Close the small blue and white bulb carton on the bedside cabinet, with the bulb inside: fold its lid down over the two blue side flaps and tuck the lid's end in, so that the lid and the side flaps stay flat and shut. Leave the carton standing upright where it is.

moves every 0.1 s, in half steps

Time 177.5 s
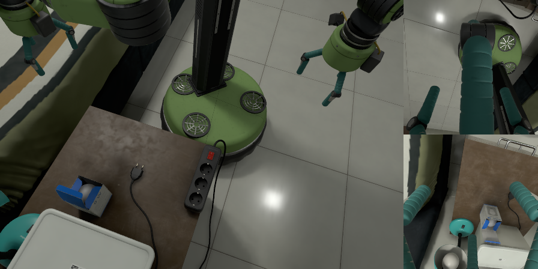C563 R418625360500600500589500545102e480563328 L579624347500600500411500455102e634575390

hold
R504502491505498506500
R512508476512494518500
R524514455523488533500
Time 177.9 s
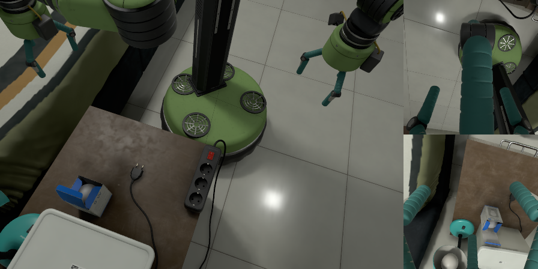C563 R419625358496600503589502546102e483563328 L579624347500600500411500455102e634575390

R534520436535482548500
R542522422543478557500
R545524414546476564500
R547526411548476565500
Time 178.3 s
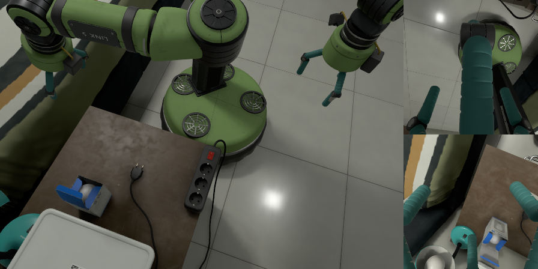C563 R425628347467592523581515557102e510574330 L579624347500600500411500455102e634575390

R547526411547476566500
R545524410546476564500
R545522414543476561500
R540520425538480553500
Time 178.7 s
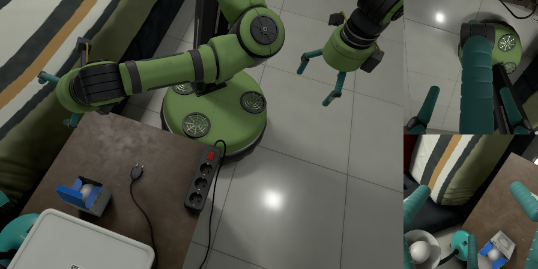C563 R431632334436568536566523571102e529588343 L579624347500600500411500455102e634575390

R532516440530484545500
R521512459520488531500
R512506476
hold
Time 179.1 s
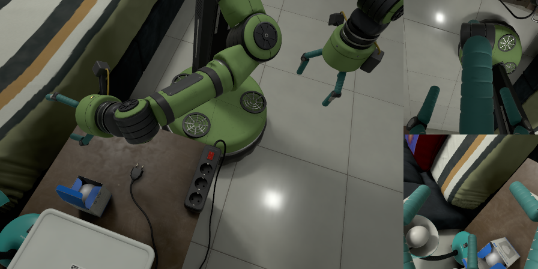C563 R435634327424552539557525578102e532597350 L579624347500600500411500455102e634575390

hold
R500500500500500500500
R500500500
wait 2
L500504500
Re501506498 L500508500e500508500
L500512500e500512500
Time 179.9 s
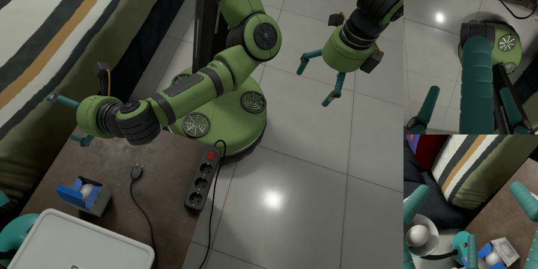C563 R435634327424552539557525578102e532597350 L579625347500600500411500455102e634575390

R500498500e502512497 L500518500e500518500
Re505512496 L500520500e500522500
Re505516493 L500526500e500526500
Re506518492 L500530500e500532500
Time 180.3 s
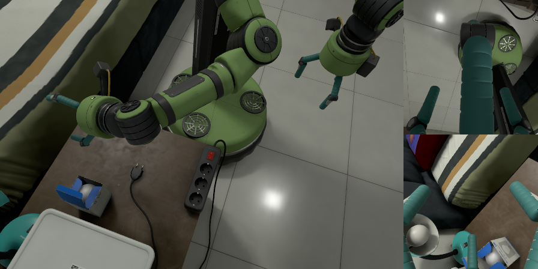C563 R435634327424552539557525578102e532599349 L579628347500600500411500455102e634578390

Re506520492 L500534500e500536500
Re507522490 L500538500e500540500
Re507524490 L500542500e500542500
Re507528490 L500548500e500546500
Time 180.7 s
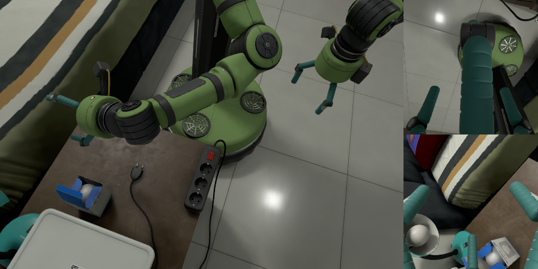C563 R435634327424552539557525578102e533602348 L579634347500600500411500455102e634584390

Re507530490 L500550500e500550500
Re506530487 L500554500e500554500
Re506530487 L500556500e500558500
R500498500e506530487 L500558500e500558500
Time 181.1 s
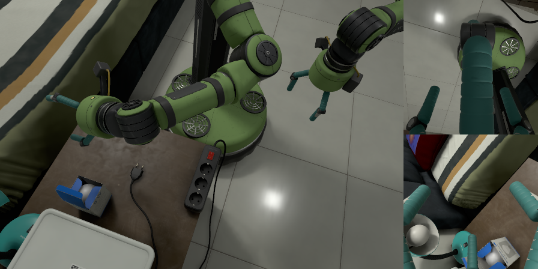C563 R435634327424552539557525578102e535607347 L579642347500600500411500455102e634592390

Re506530487 L500560500e500558500
Re505532486 L500564500e500560500
Re505532486 L500566500e500562500
Re504534488 L500566500e500564500
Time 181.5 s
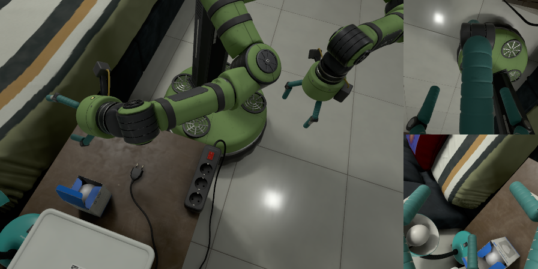C563 R435633327424552539557525578102e536611345 L579652347500600500411500455102e634601390

Re502532487 L500566500e499564502
Re502530487 L500564500e499562502
Re502528487 L500562500e500560500
Re502530487 L500562500e500562500
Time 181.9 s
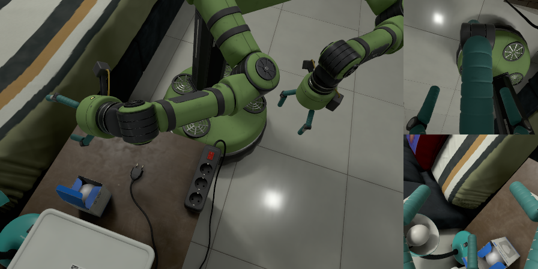C563 R435633327424552539557525578102e536616343 L579661347500600500411500455102e634611390

Re500530486 L500564500e500562500
Re499532487 L500564500e500564500
Re499530487 L500562500e500562500
Re498530489 L500560500e500562500
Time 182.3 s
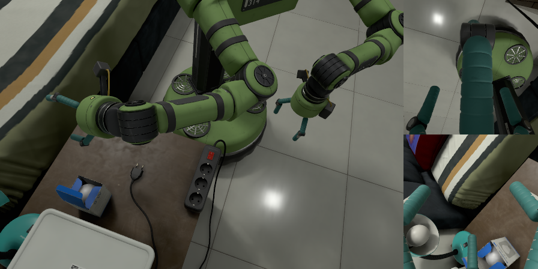C563 R435633327424552539557525578102e536620341 L579671347500600500411500455102e634620390

Re498528489 L500558500e500560500
Re498528489 L500556500e500558500
Re498526489 L500554500e500556500
R500502500e497526491 L500552500e501554498
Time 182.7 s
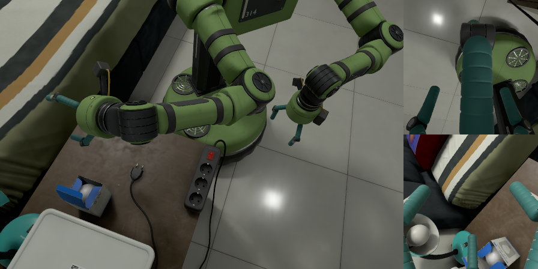C563 R435633327424552539557525578102e536624339 L579680347500600500411500455102e634629390

Re495526489 L500548500e501552498
Re497524491 L500544500e501548498
Re496520492 L500540500e500542500
Re496516495 L500534500e500536500
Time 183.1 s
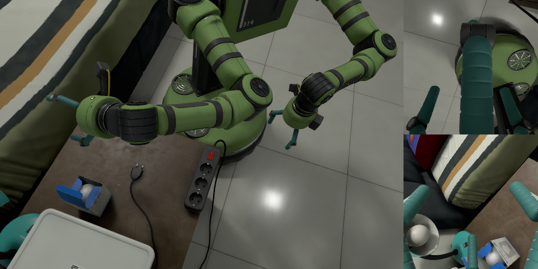C563 R435633327424552539557525578102e535628338 L579687347500600500411500455102e634637390

Re496512495 L500530500e500532500
R499502502 L500528500e500528500
L500522500e500522500
L500516500e500516500
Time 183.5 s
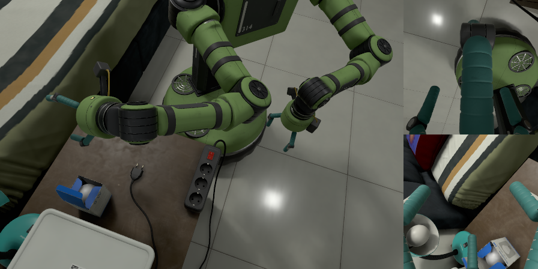C563 R435634327424552539557525578102e535630337 L579691347500600500411500455102e634641390

R500502500 L500512500
R500502500
hold
hold
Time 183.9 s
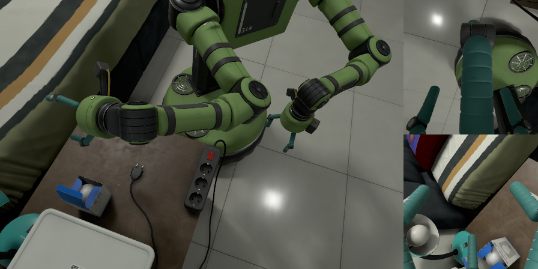C563 R435634327424552539557525578102e535630337 L579692347500600500411500455102e634642390

hold
R501504474508496510500
R501508442515492520500
R503512397528488537500
R505516367536484547500
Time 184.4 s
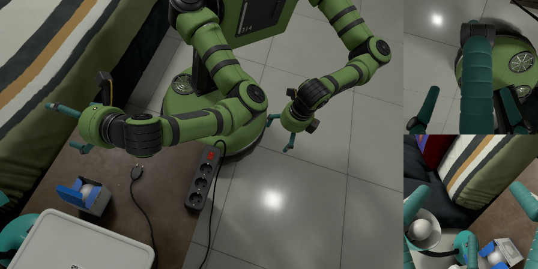C563 R435634321419543539553525581102e534635337 L579692347500600500411500455102e634642390

R505520353538480553500
R505520355538480553500
R503518376534482546500
R504514403527486535500
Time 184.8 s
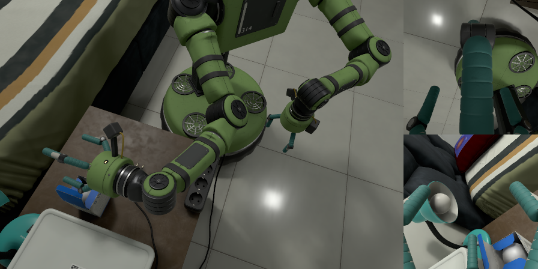C563 R436637299408512537539520590102e524647336 L579692347500600500411500455102e634642390

R502508438517490521500
hold
hold
hold
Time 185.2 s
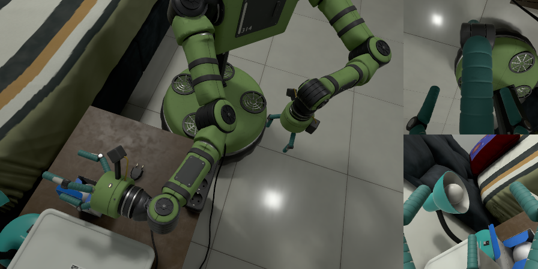C563 R436638291406500534533516593102e519649335 L579692347500600500411500455102e634642390

hold
hold
R500538500497498501500
R500570500496498502500
R502582504
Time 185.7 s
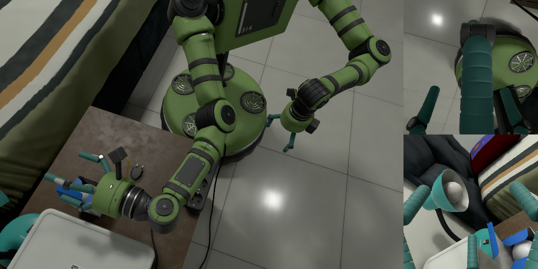C563 R436641291406500533532517593102e518651336 L579692347500600500411500455102e634642390

R504568512
R508542527
R513526541
R516522547
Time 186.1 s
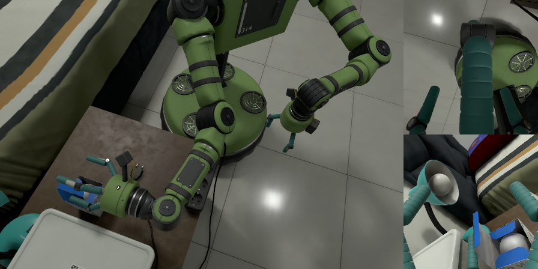C563 R437650294405500533532518593102e520657339 L579692347500600500411500455102e634642390

R517524546
R516528543
R514530539
R509530528
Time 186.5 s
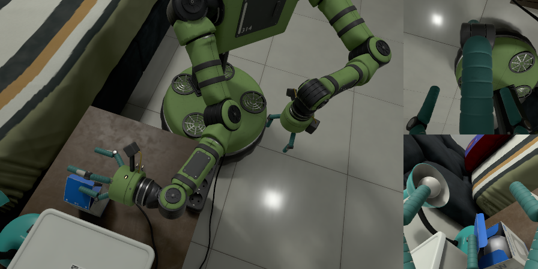C563 R439654301405500532532518593102e525661344 L579692347500600500411500455102e634642390

R506528516
R498524496
R492522477
R483520454
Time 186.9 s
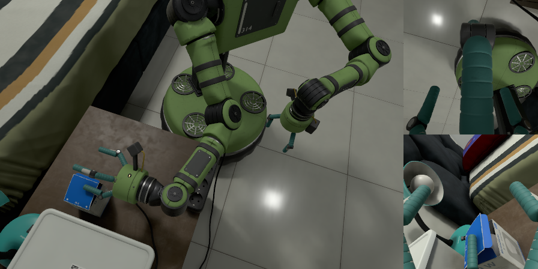C563 R440657303405500532532518593102e525663346 L579692347500600500411500455102e634642390

R477522438
R476526432
R477530435
R483532454
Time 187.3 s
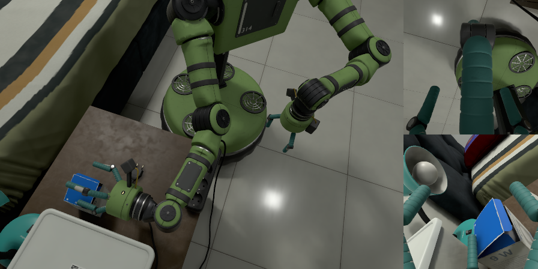C563 R436661293406500533532518593102e515659339 L579692347500600500411500455102e634642390

R489532473
R497528491
R500520500
R501512503
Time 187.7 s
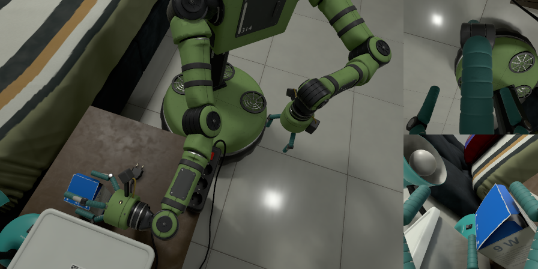C563 R435666289406500533532518593102e510658337 L579692347500600500411500455102e634642390

hold
hold
hold
R500502500497500501500
R500502500494500501500
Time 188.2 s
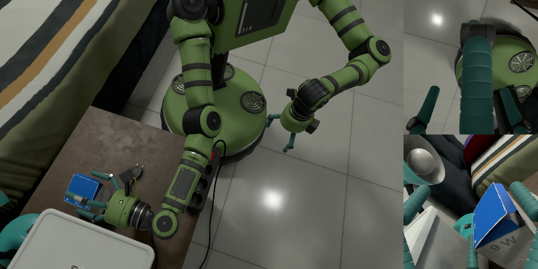C563 R435667290405500533532519593102e510658337 L579692347500600500411500455102e634642390

hold
hold
hold
hold
R500500500500500500479
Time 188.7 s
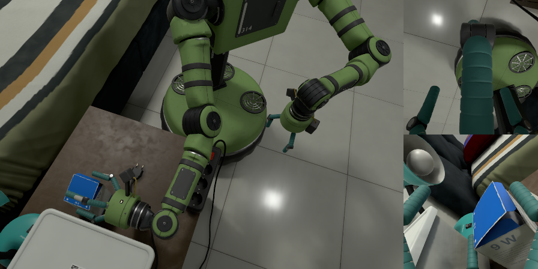C563 R435667290405500533532521592102e510658337 L579692347500600500411500455102e634642390

hold
hold
hold
hold
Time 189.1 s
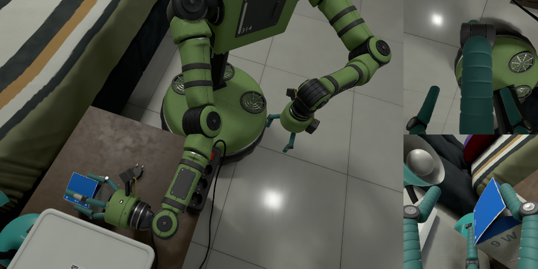C563 R435667290405500533532521592082e510658337 L579692347500600500411500455102e634642390

hold
hold
hold
R501502503488500504500
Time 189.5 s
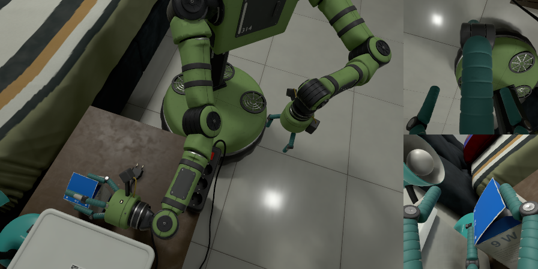C563 R435667290405500533532521592082e510658337 L579692347500600500411500455102e634642390

R503506507477500508500
R503510509465500512500
R503510509461500514500
R503510509465500512497
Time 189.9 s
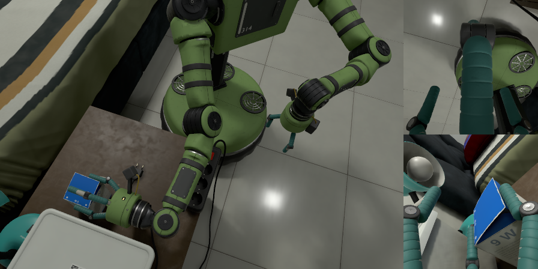C563 R436668291405500533531535589081e511660338 L579692347500600500411500455102e634642390

R502508508472500509496
R503506507481500506500
R502504504488500504500
R502504501493500503500
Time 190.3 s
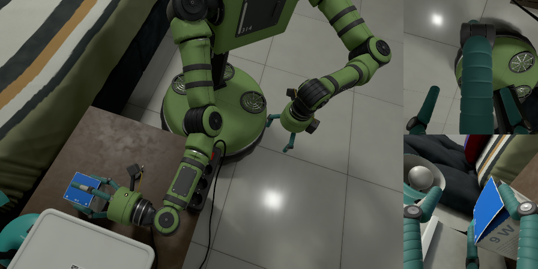C563 R436669292405500533529547583078e512662339 L579692347500600500411500455102e634642390

hold
hold
hold
hold
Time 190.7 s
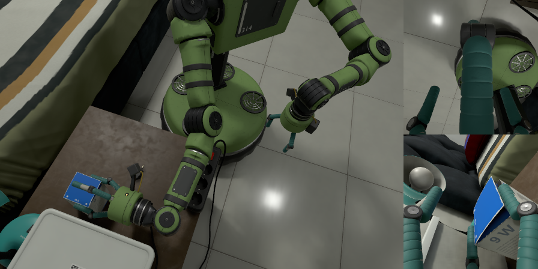C563 R436669292405500532528548583078e512662340 L579692347500600500411500455102e634642390

R498504499498500499513
hold
hold
hold
hold
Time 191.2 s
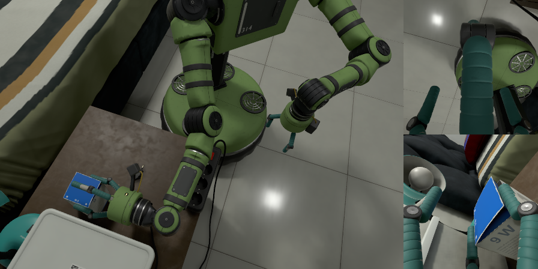C563 R436669292405500532529549583085e512662339 L579692347500600500411500455102e634642390

hold
hold
hold
R500498500506500499500
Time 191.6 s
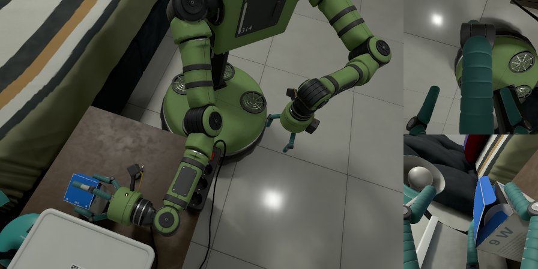C563 R436669292405500532529549582091e511662340 L579692347500600500411500455102e634642390

R499494497515500496500
R497492493527500492511
R497490491535500488500
R495490489538500487500
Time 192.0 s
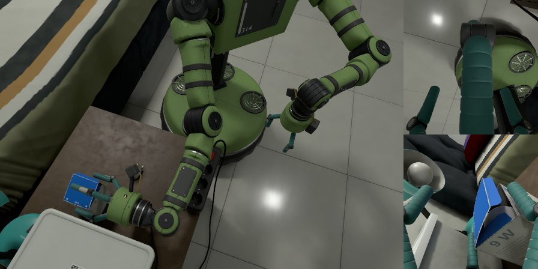C563 R436668291405500533530539587102e511661339 L579692347500600500411500455102e634642390

R497490491532500488500
R497492493525500493500
hold
hold
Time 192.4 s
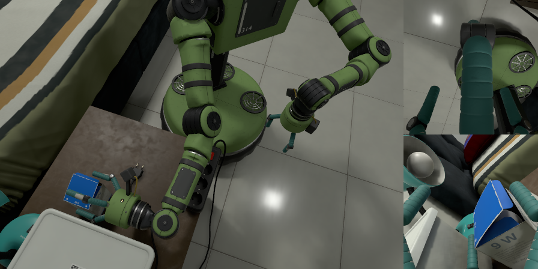C563 R435667290405500533532524592102e510659338 L579692347500600500411500455102e634642390

hold
hold
R498498499505500496500
R499496497509500497500
R499496497511500495500
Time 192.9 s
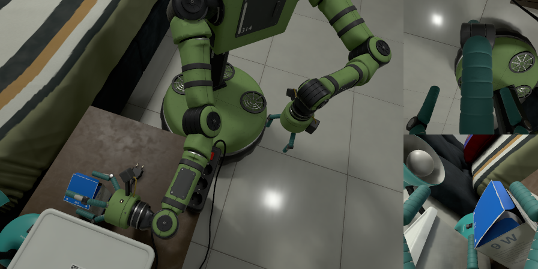C563 R435667290405500533532521592102e510659337 L579692347500600500411500455102e634642390

hold
hold
hold
hold
R500500500500500500479
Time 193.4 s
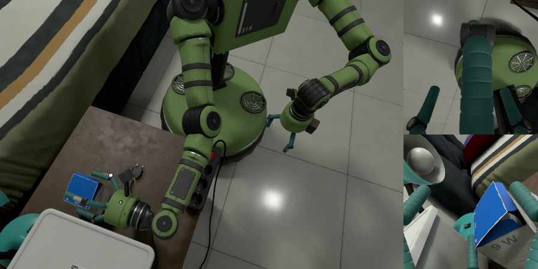C563 R435666290405500533532517593102e510658337 L579692347500600500411500455102e634642390

hold
hold
hold
hold
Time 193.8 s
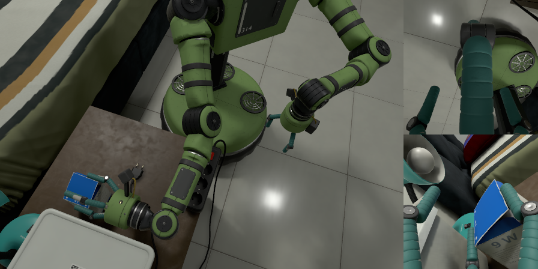C563 R435666290405500533532517593083e510658337 L579692347500600500411500455102e634642390

hold
R501504506487500505497
R503506509472500509500
R504510512461500514500
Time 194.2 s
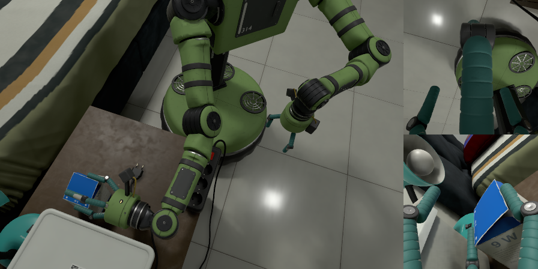C563 R435667290405500533532520593083e511659338 L579692347500600500411500455102e634642390

R505510511455500515500
R503510509462500513500
R503508507472500509500
R502506504484500506500
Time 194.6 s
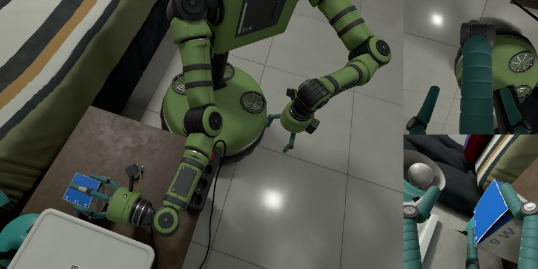C563 R436668292405500533529543585083e511661339 L579692347500600500411500455102e634642390

hold
R498502499504500498500
R499498497513500495500
R499498497516500494500
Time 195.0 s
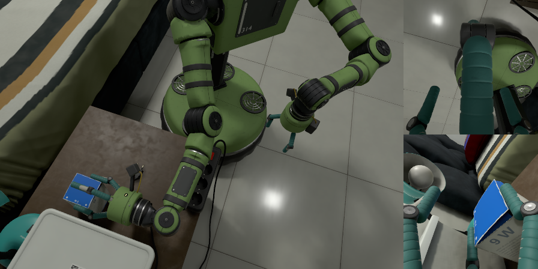C563 R436668292405500532529544585083e511661339 L579692347500600500411500455102e634642390

hold
R500500500497500501500
R501504503485500504500
R501506506481500506500
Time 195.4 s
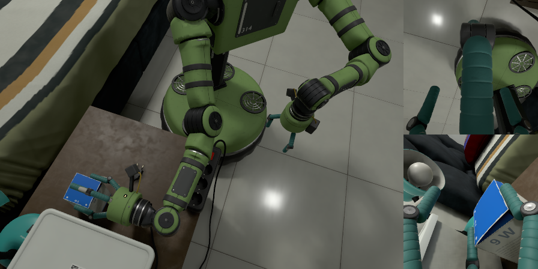C563 R436668292405500533530542586083e511661339 L579692347500600500411500455102e634642390

R502506504484500506500
hold
R500506500
hold
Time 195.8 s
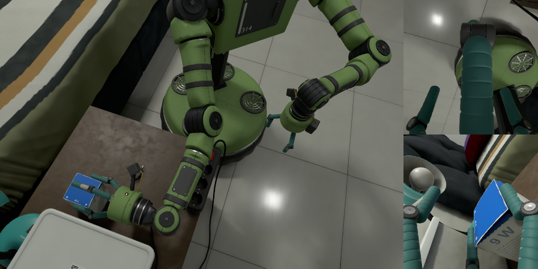C563 R436668292405500533529548583083e512662340 L579692347500600500411500455102e634642390

hold
R500504500498500499508
hold
R500504500
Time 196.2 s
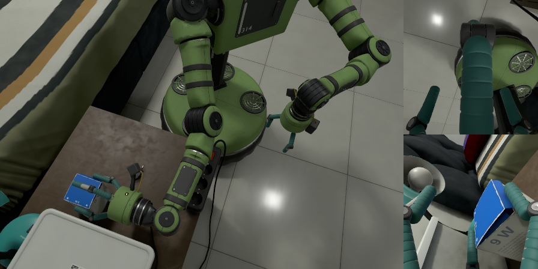C563 R436669292405501533529549582091e512662340 L579692347500600500411500455102e634642390

Re505496496
R498498499502500501500
R499496497511500498500
R499494494522500493511
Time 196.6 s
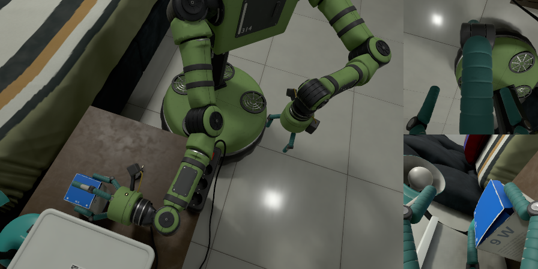C563 R436669292405500533529547584091e512661339 L579692347500600500411500455102e634643390

R497490491531500490500
R495490489536500486500
R497490491535500488500
R497492493530500489500
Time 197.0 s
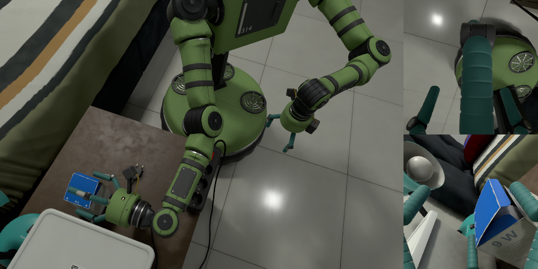C563 R435667291405500533531529590102e511659338 L579692347500600500411500455102e634643390

R499496494519500494500
hold
hold
hold
hold
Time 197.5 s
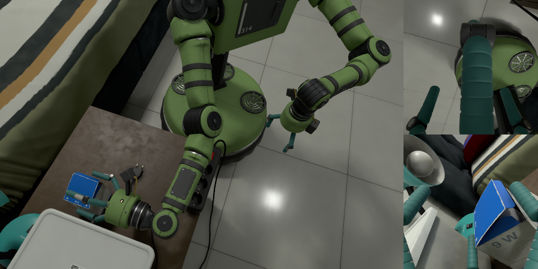C563 R435667290406500533532523592102e511659337 L579692347500600500411500455102e634643390

R500498500503500499500
R500498500506498499500
hold
R502500501
R502500501503500499500
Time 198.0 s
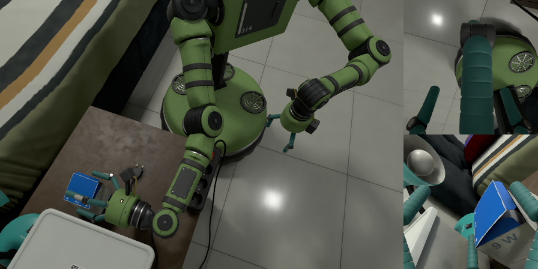C563 R435667290405500532531521593102e512659338 L579692347500600500411500455102e634643390

hold
R500500500
R500500500500500500479
hold
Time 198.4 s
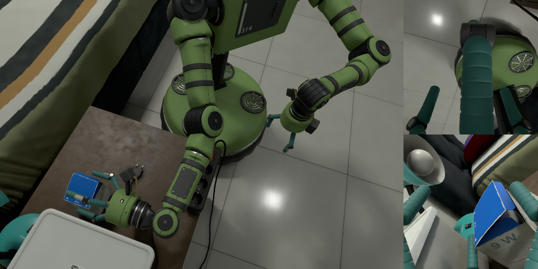C563 R435667290405500532532520593099e512659338 L579692347500600500411500455102e634643390

hold
hold
hold
hold
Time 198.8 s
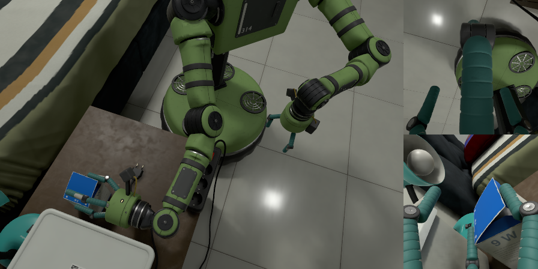C563 R435667290405500532531520593082e512659338 L579692347500600500411500455102e634643390

hold
R501504503489500505500
R503506507477500508500
R502510511465500512500
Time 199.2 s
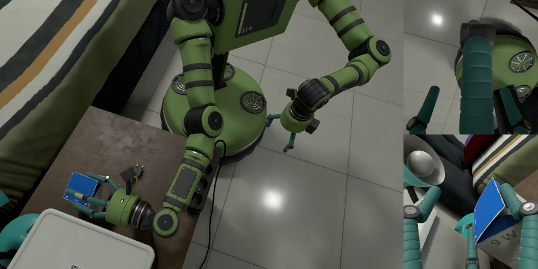C563 R436667290405500532531524592082e512659338 L579692347500600500411500455102e634643390

R504510512459500513500
R503510509463500511500
R502508508472500509500
R501506506481500506500
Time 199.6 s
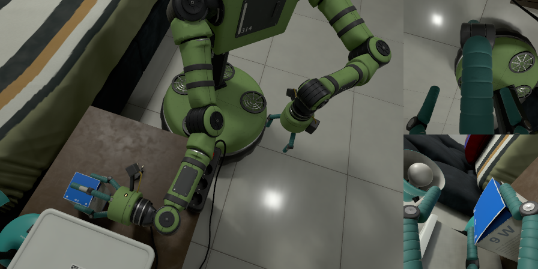C563 R436668292405500532529543585082e513662340 L579692347500600500411500455102e634643390

R502504504487500505500
hold
hold
hold
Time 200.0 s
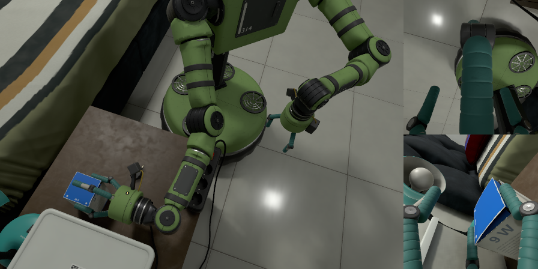C563 R436669293405499532528548583082e513662340 L579692347500600500411500455102e634643390

hold
R498502499498500499509
hold
hold
hold
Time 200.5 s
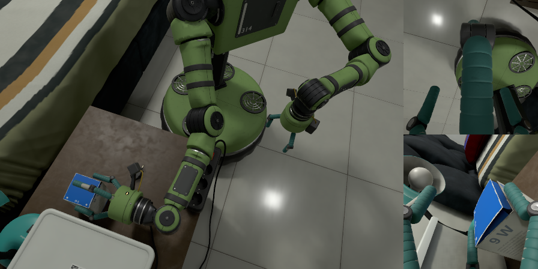C563 R436669292405500532528549583091e513662340 L579692347500600500411500455102e634643390

R500498500
R499486502
R498474506
R503466524
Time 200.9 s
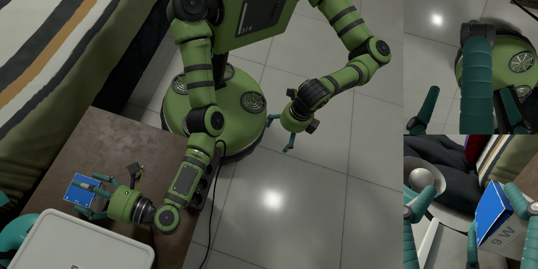C563 R436668293405500532528549583091e513662340 L579692347500600500411500455102e634643390

R512470545
R522480566
R525492576
R523508565
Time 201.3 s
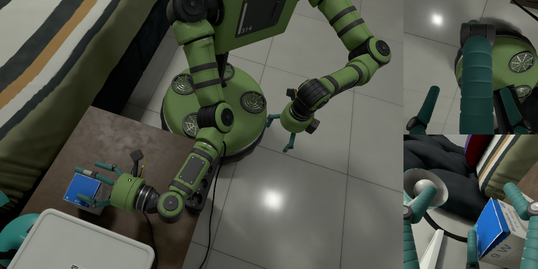C563 R438664300405500532528549583091e522666346 L579692347500600500411500455102e634643390

R516522547
R509526526
R502522511
hold
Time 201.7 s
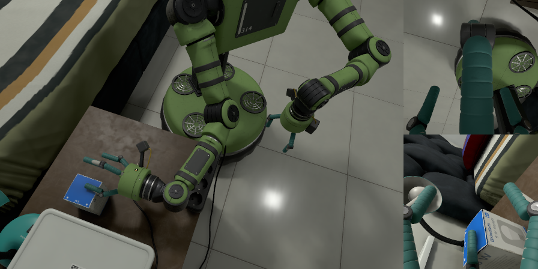C563 R440667306405500532528549583091e526670351 L579692347500600500411500455102e634643390

hold
hold
R500506500
R500504500
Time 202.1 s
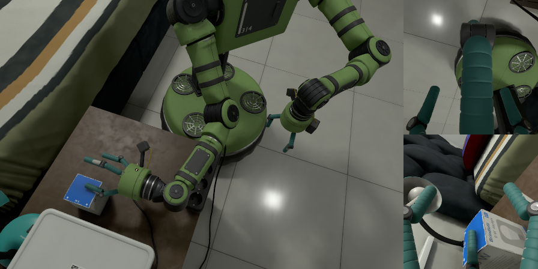C563 R440667306405500532528550582090e525670351 L579692347500600500411500455102e634643390

R502488501
R505468503
R516444509
R530422513e540474501
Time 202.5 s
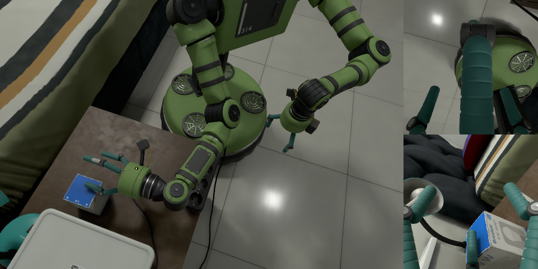C563 R441664307405500532528549583091e527669351 L579692347500600500411500455102e634643390

R547420513e548470504
R556426510e548468504
R553444505
R542460502
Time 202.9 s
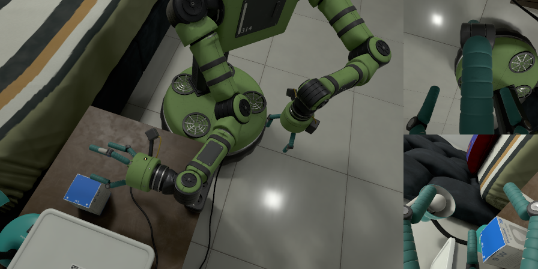C563 R448652308405500532528549583091e534664352 L579692347500600500411500455102e634643390

R526478501
hold
hold
hold
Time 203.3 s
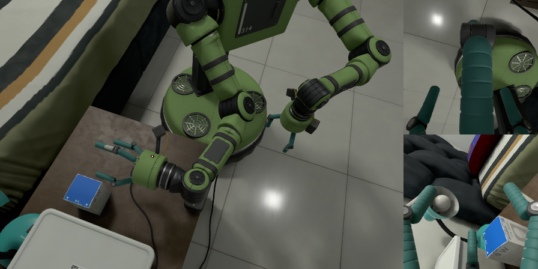C563 R452650309405500532528549583091e536663352 L579692347500600500411500455102e634643390

R500500500
hold
hold
hold
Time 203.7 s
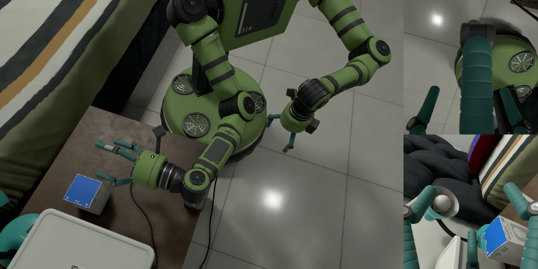C563 R452649309405500532528549583091e536663352 L579692347500600500411500455102e634643390

hold
hold
hold
hold
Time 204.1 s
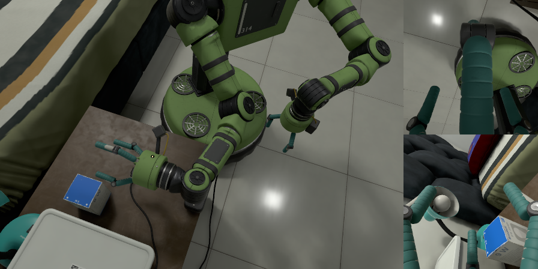C563 R452650309405500532528549583091e536663352 L579692347500600500411500455102e634643390

done
